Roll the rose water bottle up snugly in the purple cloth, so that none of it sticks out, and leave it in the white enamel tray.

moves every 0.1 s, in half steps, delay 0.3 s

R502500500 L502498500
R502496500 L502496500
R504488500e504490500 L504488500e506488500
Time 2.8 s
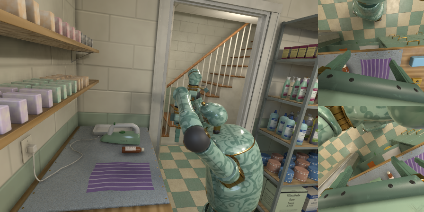C513 R556563514501600500488500401110e574545572 L530586453500600500488500401110e538556386

R506476500e512476497 L504476500e512476499
R508466500500500502500e520464497 L506466500500500502500e516466499
R506460500e526456495 L506460500e518460501
R502452498e530448491 L502450500e520454503
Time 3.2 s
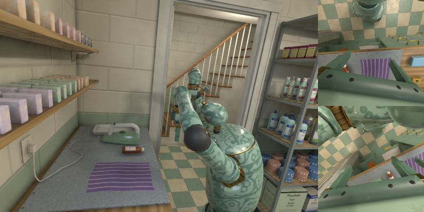C513 R556561514501600500488500401110e574544572 L530584453500600500488500401110e539555386

R502446500e531446488 L502446500e522450503
R502450500e526450491 L502452500e520452501
R502458500e518454493 L502458500e518456501
R500460500e516456495 L500460500e516456501
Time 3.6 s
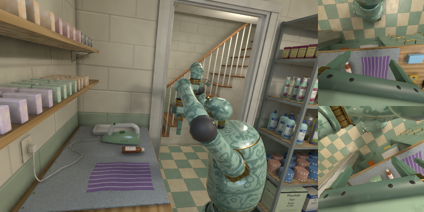C513 R557552513500600500488500401110e580535570 L531574453499600500488500401110e543547386

R500458500e516454493 L500456500e516456501
R502456500e518454493 L502454500e518454501
R502458500e516456493 L502458500e516456501
R500458500e518454493 L500458500e516456501
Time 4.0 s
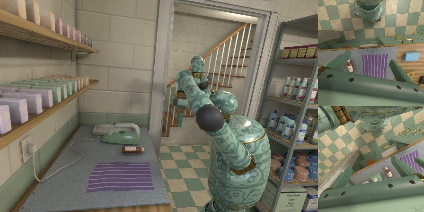C513 R557542513500600500488500401110e585525569 L531565453500600500488500401110e547537387

R500460500e514456495 L500460500e514456501
R502456500500500502500e518454495 L500458500e514456501
R504454500e520452495 L502456500e514454503
R510446498500502504500e528448495 L502452500e516450503
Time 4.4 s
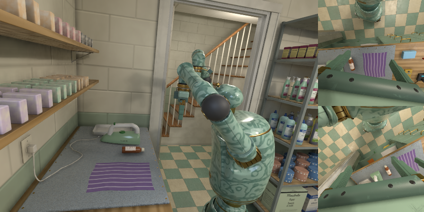C513 R557533513500600500488500401110e588515567 L531556453500600500488500401110e551527388

R518444497500502504500e526450495 L500452500e516452503
R522442497500500504500e528450497 L500452500e514452505
R522444499500500504500e526450499 L500456500e514454503
R522444499500500506500e522452499 L498458500e512454503
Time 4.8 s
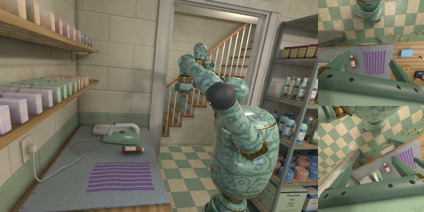C513 R559523513498600499487499401110e593504566 L531546453500600500488500401110e554517388

R520446497e522454499 L498456500e512456503
R520448497500500504500e522452497 L500456500e512454503
R520450497500500504500e520454497 L500458500e510456504
R518456499e510460502 L500464500e508460504
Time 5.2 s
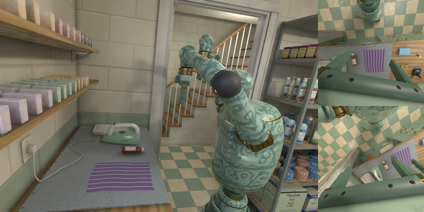C513 R563511513495600500487499401110e598494566 L531537453500600500488500401110e557507389

R512466499500500502500e502464506 L498472502e504464500
R506478500e502476504 L498484502e502476500
L498494500500500498500e502490500
hold
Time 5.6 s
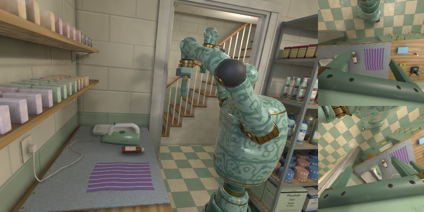C513 R567501512493600500487499401110e602484565 L531529453500600500488500401110e559497390

hold
hold
hold
B501500502
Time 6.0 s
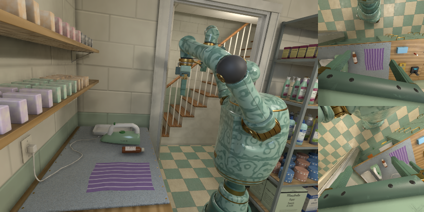C513 R567499512492600500487499401110e602481566 L530528453501600500488500401110e559494390

B503500507
B507500514
B511500522
B515500529
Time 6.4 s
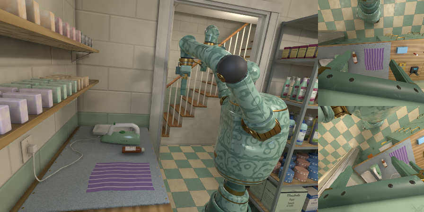C513 R567499512492600500488499401110e602481566 L530528453500600500488500401110e559494390

B518500536
B520500542
B523500548
B526500553
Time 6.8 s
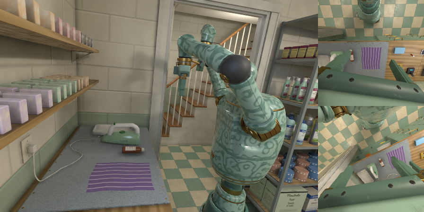C513 R559499508492600499495499400110e592481564 L527528446500600500495500400110e560494386

B528500556
B529501559
B529501560
B530501561
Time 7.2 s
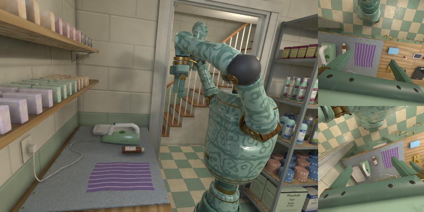C513 R545499498492600498509499400110e570481559 L522528432500600500510500400110e563494378

B530501561
B529501561
B528500558
B527500555
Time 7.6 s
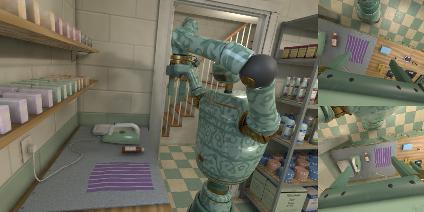C513 R529499482493600497527499404110e543481547 L518528413500600500528500404110e568494368

R504498502500500502500 B525500551
B522500546
B520500540
B517500534
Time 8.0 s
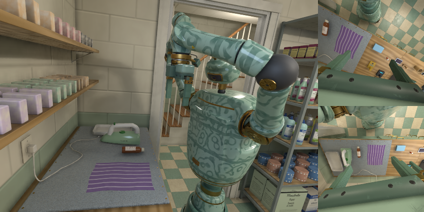C513 R516499466494600495543499410110e519481531 L517528395500600500544500410110e575494359

B513500527
B510500519
B506500512
hold
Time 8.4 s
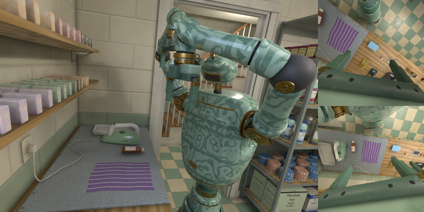C513 R510499453493600495553499415110e504481518 L518528383500600500553500416110e580494354

hold
R502500504 L502500502500498500493
R496512506500502500500 L498510502500490500500
R487528513500504500496 L494522502500478500477
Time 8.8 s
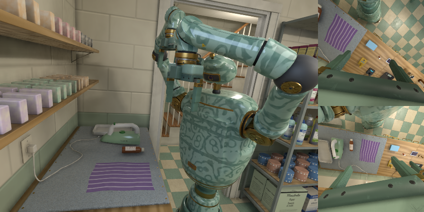C513 R508499450494600495555499417110e499481513 L519528380500600500556500417110e582494352

R473554525500506498500 L486542507500456500500
R464576538500508498496 L483558511500438500479
R458592546502510498500 L479568513500428500500
R456598548502512498497 L479572511500424500480
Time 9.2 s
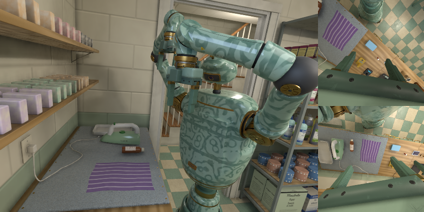C513 R507503452493600495554499416106e497483515 L518531381500600500566500424084e581495351

R456600548502514498500 L481572511500422500500
R454600548502514498496 L483572511498420502486
R454600548502512498500 L481574513498420502500
R454600548502512498497 L479574513500420500500
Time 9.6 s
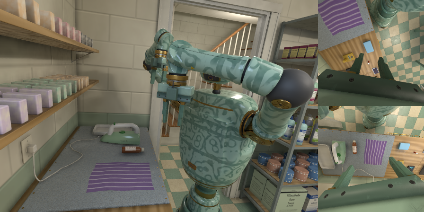C513 R498524461495600496547499412099e485495525 L514546383501600500595500468042e576503347

R454600548502512498500 L479574511502420500500
R454600548502512498496 L478574509500422502500
R456602548502512498500 L481572511500422502500
R456600548502512498497 L483572513500422500500
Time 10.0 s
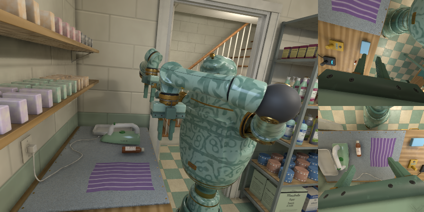C513 R488546471496600498538499408092e479511538 L510562386500600500597500526027e569512345

R454600548502512500500 L481580511500420500500
R454600548502512500497 L481590511500424500500
R458602544502512500500 L484598509500436502500e476572497
R462602540500512500500 L488600507500452502500e482574497
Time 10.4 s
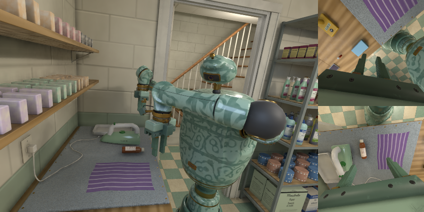C513 R478568481499600499530499405085e479528550 L505578388500600500567500574027e563522344

R469602532500508500500 L492598502500472500500e486568499
R479600521500504500500 L496590500500488500500e488558503
R486598511502502500500 L500570500
R494590504 L502544500
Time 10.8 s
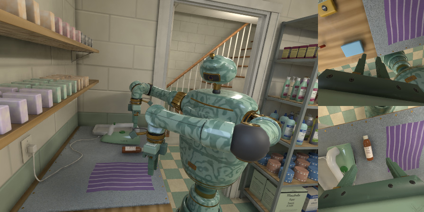C513 R470590490500600499522499402082e484542560 L502599390500600500530500595027e558537344

R498568502 L502520500500500502500
R500544500
R500520500
hold
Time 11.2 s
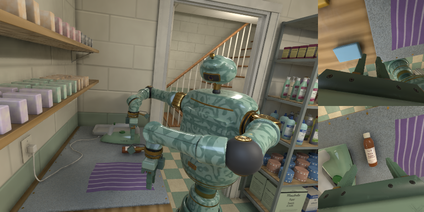C513 R468611493500600501521501402082e486547561 L502612390500600500528500596027e556546344

hold
hold
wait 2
R502498498
hold
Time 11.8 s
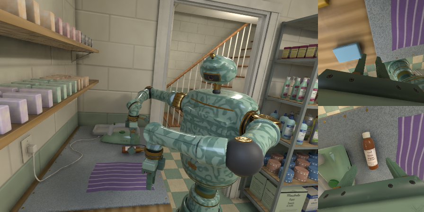C513 R468614493500600500521500402082e486547561 L502613390500600500528500596027e556547344

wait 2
R502510502498502500497
R504522504
R508542506500502500496
R510556506500502500491
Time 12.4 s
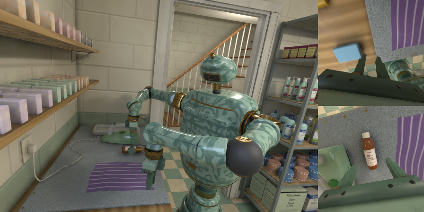C513 R468614492500600500521500402082e485547561 L502612390500600500528500596027e556547344

R508562506
R504560504500502500496
R502550500
R502536498
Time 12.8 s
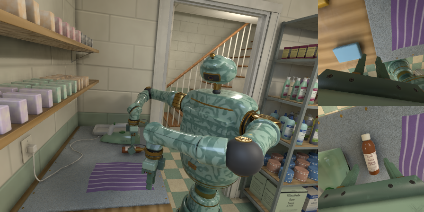C513 R469623493500600500519500402070e485549561 L502612390500600500528500596027e556547344

R500520500
L502498500
hold
R502498500500500500464
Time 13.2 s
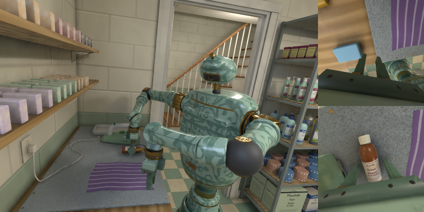C513 R470634494500600500518500402066e483550558 L502613390500600500528500596027e556547344

hold
hold
hold
hold
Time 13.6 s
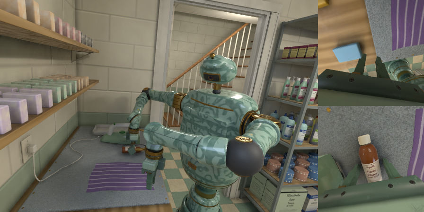C513 R470634494500600500518500402050e482550558 L502612390500600500528500596027e556546344

hold
R502486494498502500500 L502500500500486500500
R501472486498508500500 L502502500500470500500
R504460464500526500500 L504504502500452500500
R505458442500544500500 L506504502500440500500
R507472428500558500500 L506504500500434500500
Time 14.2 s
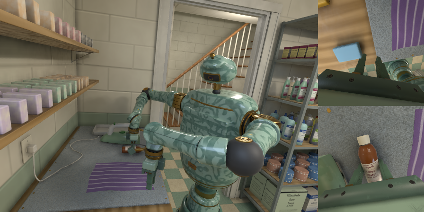C513 R470634493500600500518500402042e483550558 L502612390500600500524500597027e557547344

R508488422498566500500 L504504502500434500500
R508496422498568500500 L504504502500434500500
R510498423498568498500 L506506504500432500500
R510498425498570498500 L506504502500432500500
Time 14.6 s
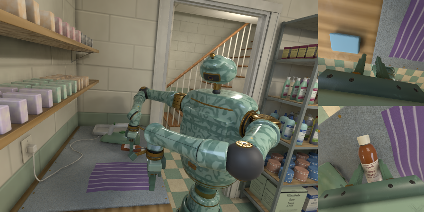C513 R470627483500600500488500401042e476548550 L503613390500600500483500599027e557550343

R508498426498570500500 L504504502500434500500
R508498426498570500500 L504502502500434500500
R508498424498570500500 L504504502500432500500
R508500422498568500500 L506504502500432500500
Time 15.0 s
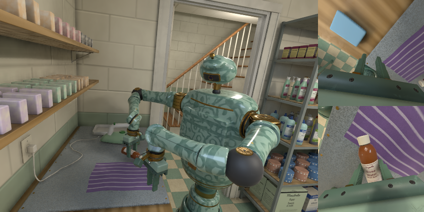C513 R472626467500600501441501419042e467549534 L503615391500600500438500579027e558554343

R508504424498564500500 L506504502500432500500e504528502
R507520440498550500500 L504504502500434500500
R506534458500534500500 L506506504500436500500
R503536478500518500500 L504504504498446500500
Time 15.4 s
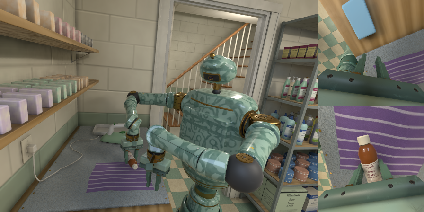C513 R473627450500600500409500458042e462553518 L504615391500600500408500540027e558558343

R502526492 L504502502500462500500
R502512500 L502500502500480500500
L502500500
hold
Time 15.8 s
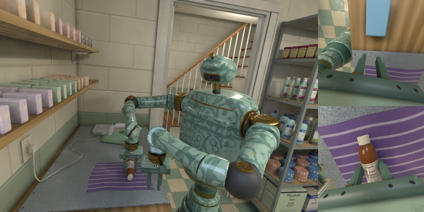C513 R474633440500600501401500484042e462559508 L505617391500600500400500495027e559563343

hold
R500502500500500500515
hold
hold
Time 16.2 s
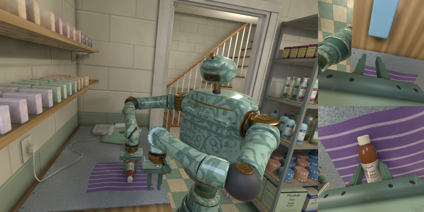C513 R474634440500600500401500484042e462560507 L505617391500600500401500486027e559564343

hold
R500496502
R500480502
R502462502498500500497 L500500504
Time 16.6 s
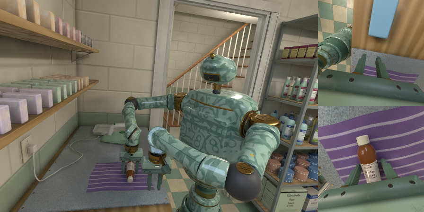C513 R474635440500600500401500484057e462560507 L505617391500600500401500486027e559564343

R508448508 L501504512
R517446517500500500490 L501510524
R536464538 L500522544
R553488560500502498491 L499532562
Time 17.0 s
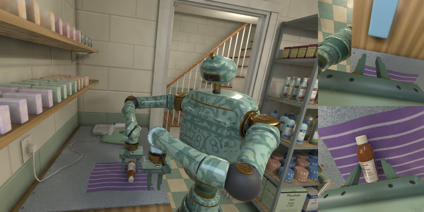C513 R474631440500600500401500484053e461558508 L505617392500600500401500486027e559564344

R563506569500502498500 L498536574
R563516569502502500495 L496536576
R559526563e508508538 L498536574
R551532554 L499534568e470514543
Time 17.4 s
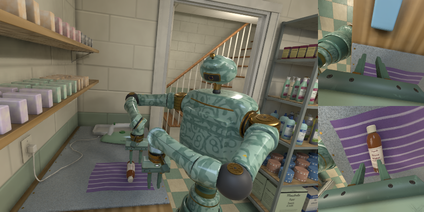C513 R481623448500600499401500485034e462554516 L505621400500600500401500486027e555568348

R540530542500500498500 L499526552
R530524531 L498514532
R517512517 L501506516
R506502506500500500497
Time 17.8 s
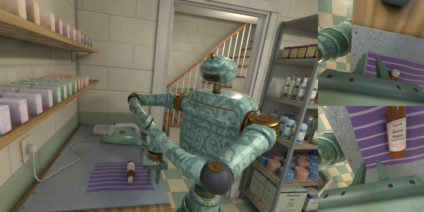C513 R493628461500600500401499486029e464557524 L504629416500600500401500486027e548573358

hold
hold
hold
R500500498
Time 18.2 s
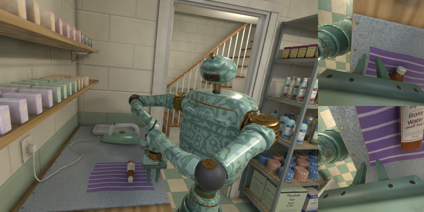C513 R497632465500600499401500486026e465559527 L504631420500600500401500486027e546574362

hold
hold
hold
R496506500 L496506500
R486516499 L490518498
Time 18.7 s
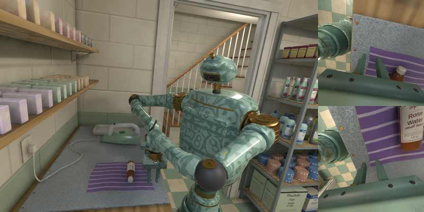C513 R497632465500600500401500486026e465559527 L504631420500600500401500486027e546574361

R482522499 L488524499
R490520498 L494524498
R498516500 L500520500
R502512500 L502514500
R502508500 L500508500
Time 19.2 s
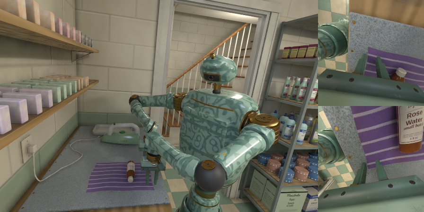C513 R495635465500600500401500486026e465560527 L502634420500600500401500486027e546575363

L500508500
R502506500
L500506500
R502504500 L500504500
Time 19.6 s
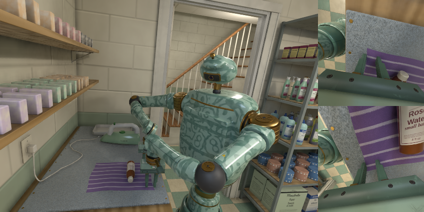C513 R494636465500600500401500486026e465561527 L502637420500600500401500486027e547577363

hold
R500502500500500500492 L498504500500500500490
R496502500 L494504500
R492502498500500500490 L492502498500500500491
R488502499500500500491 L490502498
R488502499500500500492 L490504498500500500495
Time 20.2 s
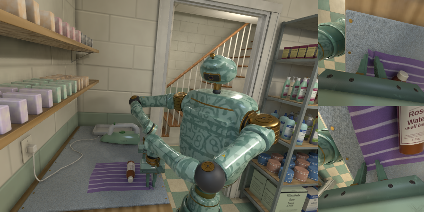C513 R494636465500600500401500486019e465561527 L502637420500600500401500486017e546577363

R488504499500500500495 L490504496
R490504498 L492504496
L494504498
R496502500
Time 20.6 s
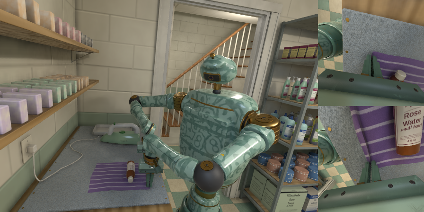C513 R492636464500600500401500486002e465560527 L500637420500600500401500486003e546577364

hold
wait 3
R490492498 L490492496
R480478497 L478478495
R468460496 L466462494500498500500
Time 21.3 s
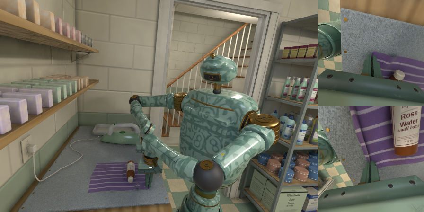C513 R492636464500600500401500486002e465560527 L500637420500600500401500486003e546576364

R458450496 L456448494
R448448495 L446448493
R440456493 L437454491
R433472491500500502500 L429470489
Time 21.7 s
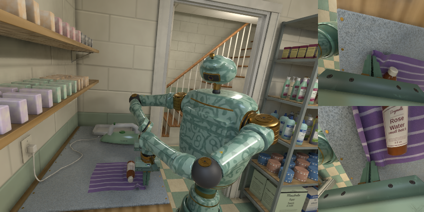C513 R488632463500600500401500486002e465557529 L495633419500600500401500486002e544573365

R431488489 L429488489
R439510491 L435508489
R450524492 L447522491
R468530496 L464530494
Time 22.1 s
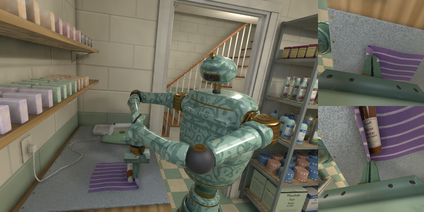C513 R475623462500600500401500486002e466552531 L482624417500600500401500485002e538566371

R480526497500500500514 L478528497500500502514
R488516499 L486516499
R492502498500500502521 L490504498500500500526
R490492498 L490494500
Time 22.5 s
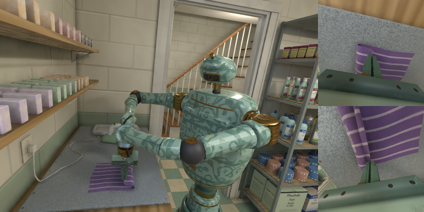C513 R464627460500600500401500486002e465553529 L471628415501600500401501485002e534565381

R490484498 L490484498
R494470498 L494466496
R500458496 L502448492500500502508
R517462485 L522448467
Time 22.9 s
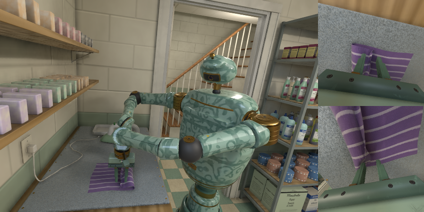C513 R462628460500600500401500486030e465553529 L468629415501600500401501485030e533566385

R535476468 L541456438500500500509
R552492449 L554464417
R561502441500500498500 L558468409500500498509
R565506439 L562470407
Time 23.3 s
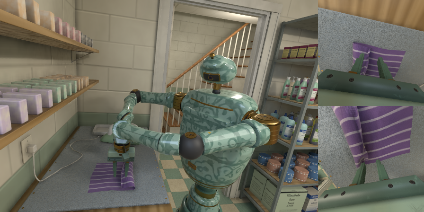C513 R462621459500600499401499486030e465551528 L468620412499600500401499485038e534561379

R563506443 L560470411500500498504
R550504456 L549478430e551494437
R535502470 L534486452
R517502485 L517492477
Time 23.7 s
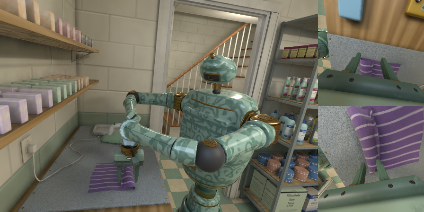C513 R473621447500600500401500486030e462552516 L480613393499600500401499485056e543557358

hold
hold
hold
R494514500
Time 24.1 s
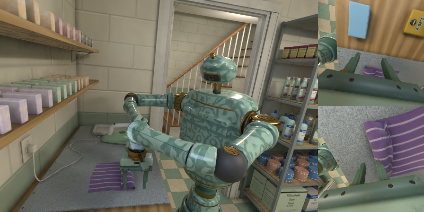C513 R481622440500600500401500486030e461554507 L487610382500600500401500485060e551556349

R486528499
R476524497
R468508496
R460500494
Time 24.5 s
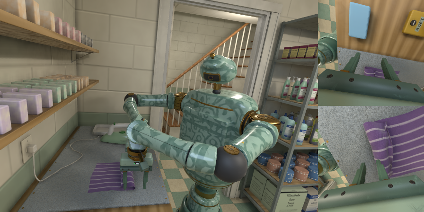C513 R481623439500600500401500486030e461554507 L487610382500600500401500485060e551556349

R456500494
R454502494
R450504492
R446500493
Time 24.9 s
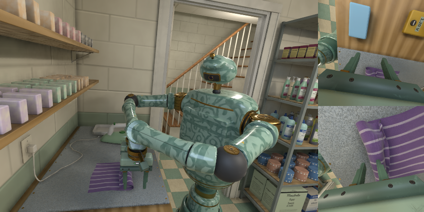C513 R474626439500600500401500486030e461555507 L487610382500600500401500485060e551556349

R446496493
R446498493
R446498493
R450500492
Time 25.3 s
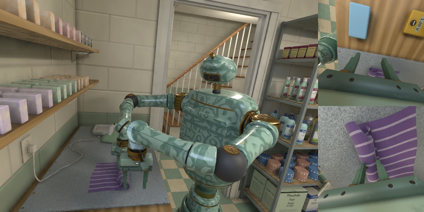C513 R463626437500600500401500486030e461555507 L487610382500600500401500485060e551556349

R456502494
R462504494
R472502495
R490484498
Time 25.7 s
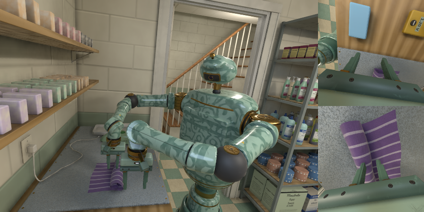C513 R452626435501600500401501486030e461554504 L487610382500600500401500485060e551556349

R514468503
R550472508
R581488512
R583498512
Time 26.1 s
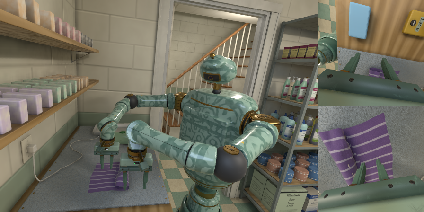C513 R446626434500600500401500486030e461554503 L487610382500600500401500485060e551556349

R565500511
R536500506
R512500503
hold
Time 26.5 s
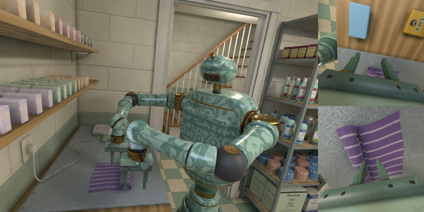C513 R459622436500600499401499486030e461552507 L487610382500600500401500485060e551556349

hold
hold
hold
hold
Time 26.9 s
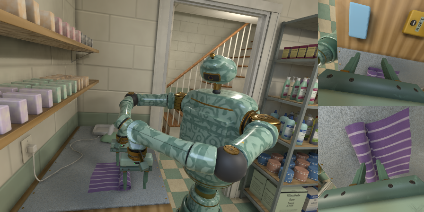C513 R464622437500600500401500486030e461553507 L487610382500600500401500485060e551556349

R546502506
R585508512
R571514511
R528520505
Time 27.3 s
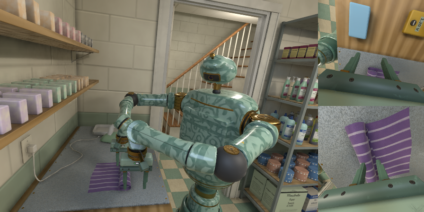C513 R464622437500600500401500486030e461553507 L487610382500600500401500485060e551556349

R490516498 L500500500
R468506496
R458498494
R454500494
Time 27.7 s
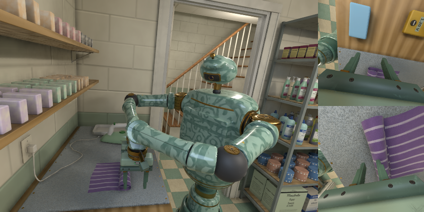C513 R476625439500600500401500486030e461555507 L487609382500600500401500485060e551556349

R450504492
R446506493
R446500493
R446496493500500502497
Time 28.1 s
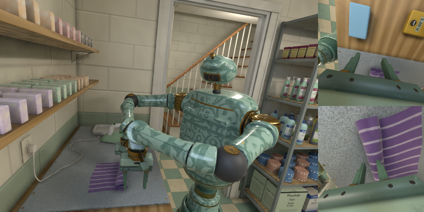C513 R468626438500600500401500486030e461555507 L487610382500600500401500485060e551556349

R446500493500500502497
R450502492
R458502494
R468502496
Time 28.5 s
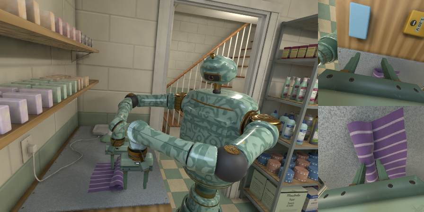C513 R456626436500600500401500486029e461554505 L488610382500600500401500485060e551556349

R482500497
hold
hold
hold
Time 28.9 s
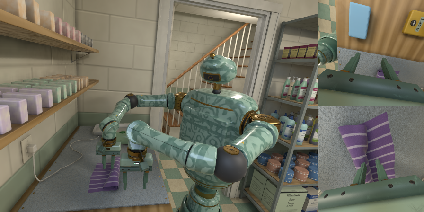C513 R447626435500600500401500486027e461554503 L487610382500600500401500485060e551556349

hold
R506486502
R518476503
R548480508
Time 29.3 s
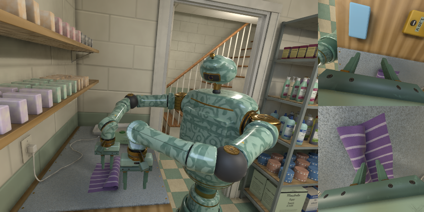C513 R446626435500600500401500486027e461554503 L487610382500600500401500485060e551556349

R575492512
R575498512
R559504509
R536516504
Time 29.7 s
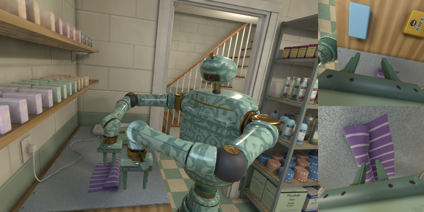C513 R451623435500600500401500486027e461552505 L487610382500600500401500485060e551556349

R514526501
R490518498
R472504497
R462500496
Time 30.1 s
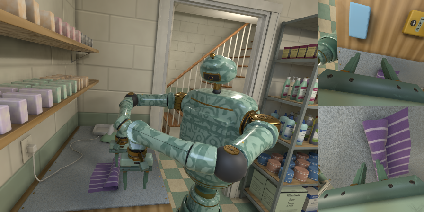C513 R463624437499600500401499486027e461553507 L487610382500600500401500485060e551556349

R458502494
R454502494
R450504494
R446506493
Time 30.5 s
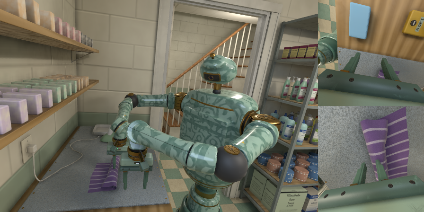C513 R458626436500600500401499486027e461554506 L487610382500600500401500485060e551556349

R446506493
R448500493
R448498493
R450502492
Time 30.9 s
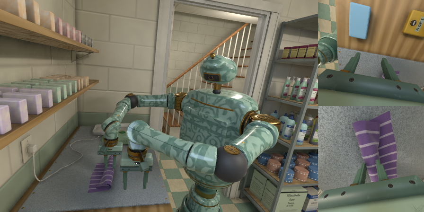C513 R448627435500600500401500486027e461554503 L487610382500600500401500485060e551556349

R454504494
R462506494
R470504495
R486490499
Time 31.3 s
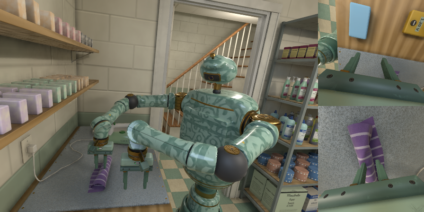C513 R437626433500600500401500486027e461554499 L487610382500600500401500485060e551556349

R508478502
R546478508
R579490512
R581498514
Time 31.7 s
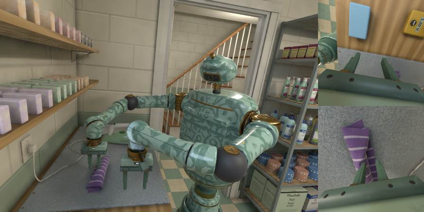C513 R431625432500600500401500486027e461554495 L487610382500600500401500485060e551556349

R563500511
R536500506
hold
hold
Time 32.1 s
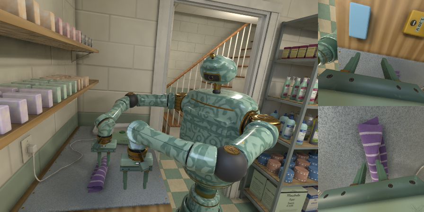C513 R444623434499600499401499486027e461552502 L487610382500600500401500485060e551556349

hold
R504516500
R504530500
R492522498
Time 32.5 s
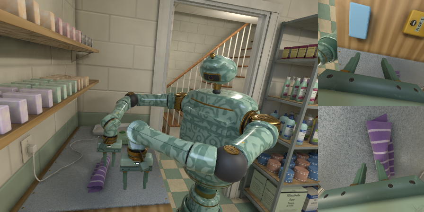C513 R448623435500600500401500486027e461552504 L487610382500600500401500485060e551556349

R474504495
R462498496
R456500494
R452502492
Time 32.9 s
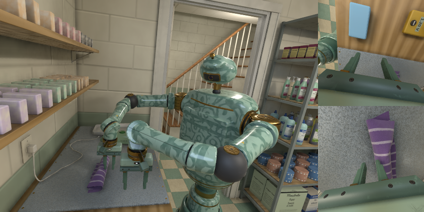C513 R448627435500600500401500486027e461554503 L487610382500600500401500485060e551556349

R450504492
R448508493
R446510493
R446506493
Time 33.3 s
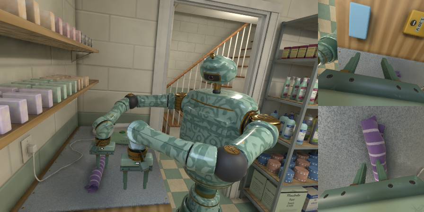C513 R439626433500600500401500486027e461554500 L487610382500600500401500485060e551556349

R448498493
R450500494
R454504494
R460508496
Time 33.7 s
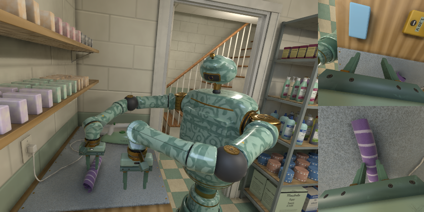C513 R428626432500600500401500486028e462555493 L487610382500600500401500485060e551556349

R472506495500500500525
R492498498
R514490503500500502540
R530492507500500502524
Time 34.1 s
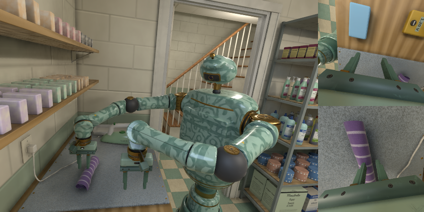C513 R418625431500600499401500486027e464556484 L487610382500600500401500485060e551556349

R538502506500500502504
R528520505
R514534501500500500496
R506540500
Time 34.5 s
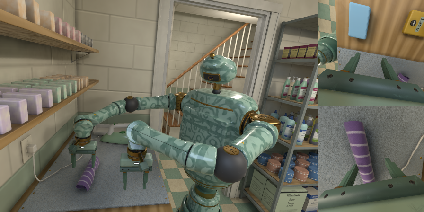C513 R420624431500600500401500486076e463555486 L487610382500600500401500485060e551556349

R504536500500500500492
R502524502
R502514502
R500506500
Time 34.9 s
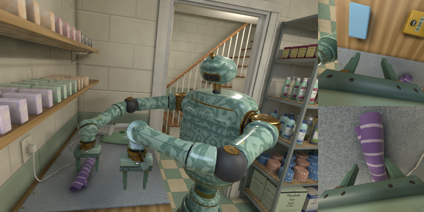C513 R424631431500600500401500486074e463558489 L487610382500600500401500485060e551556349

hold
hold
R500498500498500500464
hold
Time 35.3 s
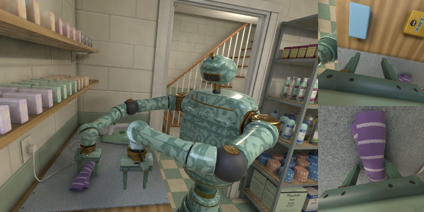C513 R424635431500600500401500486066e463560488 L487610382500600500401500485060e551556349

hold
hold
hold
hold
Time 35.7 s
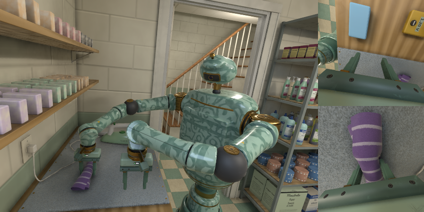C513 R423635431499600499401499486044e463560488 L487610382500600500401500485060e551556349

R502482502
R504462504
R507430516500502500500
R512404531502506500500
R515390553502512500500
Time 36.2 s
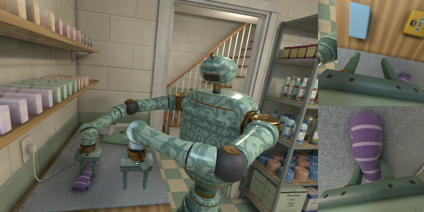C513 R424634431500600499401500486044e463559489 L487610382500600500401500485060e551556349

R519390571500516498500
R520392581500520498500
R520394587502520500500
R517404595502524500500
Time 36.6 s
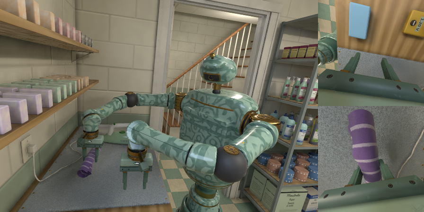C513 R426616437499600500400499490044e461549499 L487610382500600500401500485060e551556349

R513418605502530498500
R508440620502536498500
R502460630502542500500
R496480634502546500500
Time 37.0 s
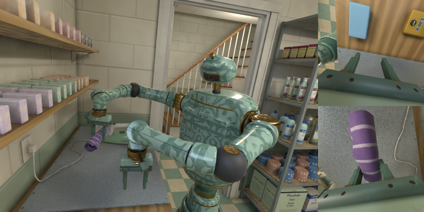C513 R430595455499600499400499505044e463538520 L487610382500600500401500485060e551556349

R494492634502548498500
R493498637502550498500
R493500639502552500500
R493500639502552500500
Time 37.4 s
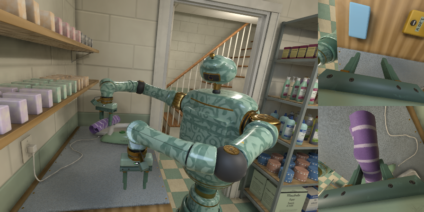C513 R431586481499600499406500534044e471537541 L487610382500600500401500485060e551556349

R493500639500552500500
R493498637500552500500
R493500637502550500500
R493500637502550500500
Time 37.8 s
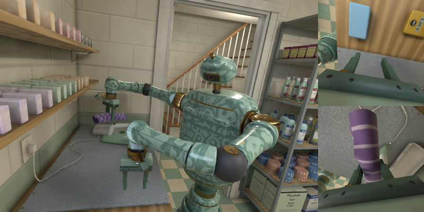C513 R429587510500600499424500565044e482542557 L487610382500600500401500485060e551556349

R493500637502550500500
R488508629502544498500
R480520621502538498500
R467534604502528500500
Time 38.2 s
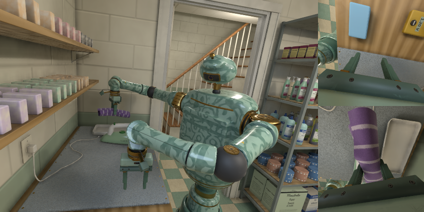C513 R428587538499600499453501588044e492548566 L487610382500600500401500485060e551556349

R460544582502518502500
R467538558502510502500
R476526535
R489512517502502502500
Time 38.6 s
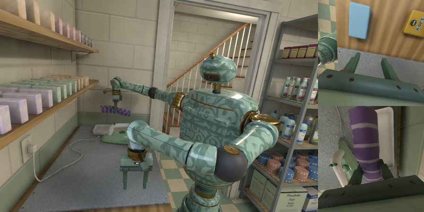C513 R423592563501600498479502598044e494548567 L487610382500600500401500485060e551556349

R496502506
hold
hold
hold
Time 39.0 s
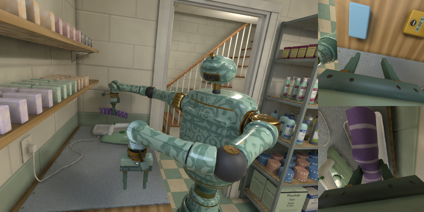C513 R418598571500600499483501599044e489547564 L487610382500600500401500485060e551556349

R502496500
R504504498
R504520496
R506546494
R510570490
R510586490
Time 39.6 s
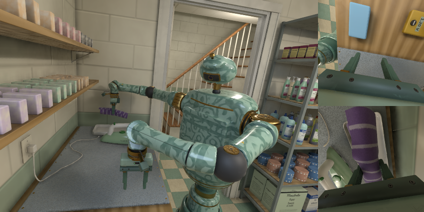C513 R418599571499600500483500599044e490547564 L487610382500600500401500485060e551556349

R508588494
R504578496
R502566498
R500552498
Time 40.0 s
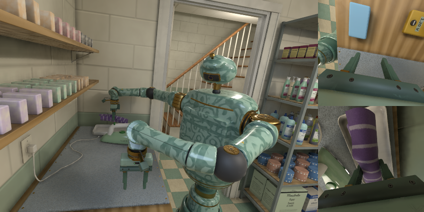C513 R419613569500600500484500599044e491549565 L487610382500600500401500485060e551556349

R502540500
R502530500
R502526500
R500518500
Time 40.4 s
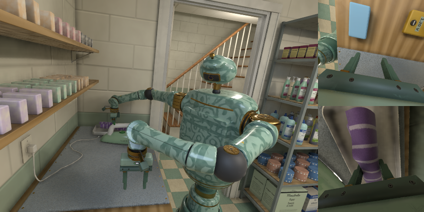C513 R420628569500600500484500599044e488550563 L487610382500600500401500485060e551556349

hold
R502502500
hold
hold
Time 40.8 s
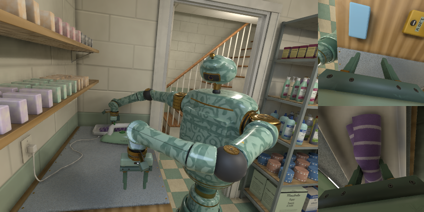C513 R420634569499600500484500599044e486551561 L487610382500600500401500485060e551556349

R500498500
hold
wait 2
R500500500500500500533
hold
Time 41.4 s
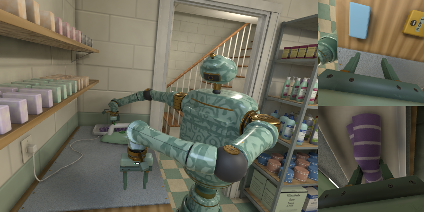C513 R419634569500600500484500599044e486551561 L487610382500600500401500485060e551556349

hold
hold
hold
R502486500
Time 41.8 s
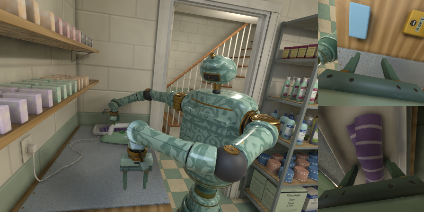C513 R419634569500600500484500599077e486551561 L487610382500600500401500485060e551556349

R502468498500498500506
R500438498
R500410500500500500512
R502390500
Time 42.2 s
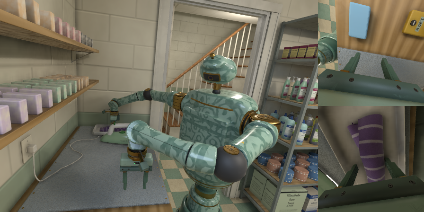C513 R419632569500600500484500599077e486551561 L487610382500600500401500485060e551556349

R502380502500500500505
R502398502
R502428500
R502460500500502498500
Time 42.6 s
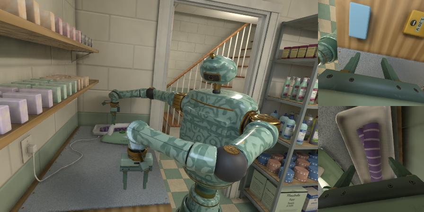C513 R419612569499600500483500599100e491549565 L487610382500600500401500485060e551556349

hold
hold
hold
hold
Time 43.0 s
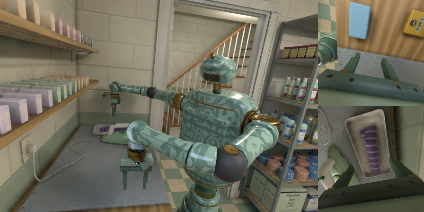C513 R420599569499600500484500599100e492548566 L487610382500600500401500485060e551556349

hold
hold
hold
hold
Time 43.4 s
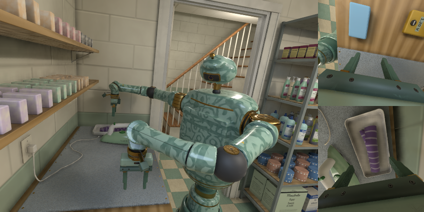C513 R420599569500600500484500599100e491548566 L487610382500600500401500485060e551556349

hold
hold
hold
hold
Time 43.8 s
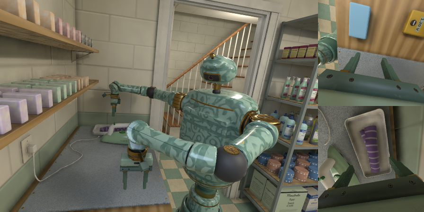C513 R420599569500600500484500599100e491548566 L487610382500600500401500485060e551556349

done
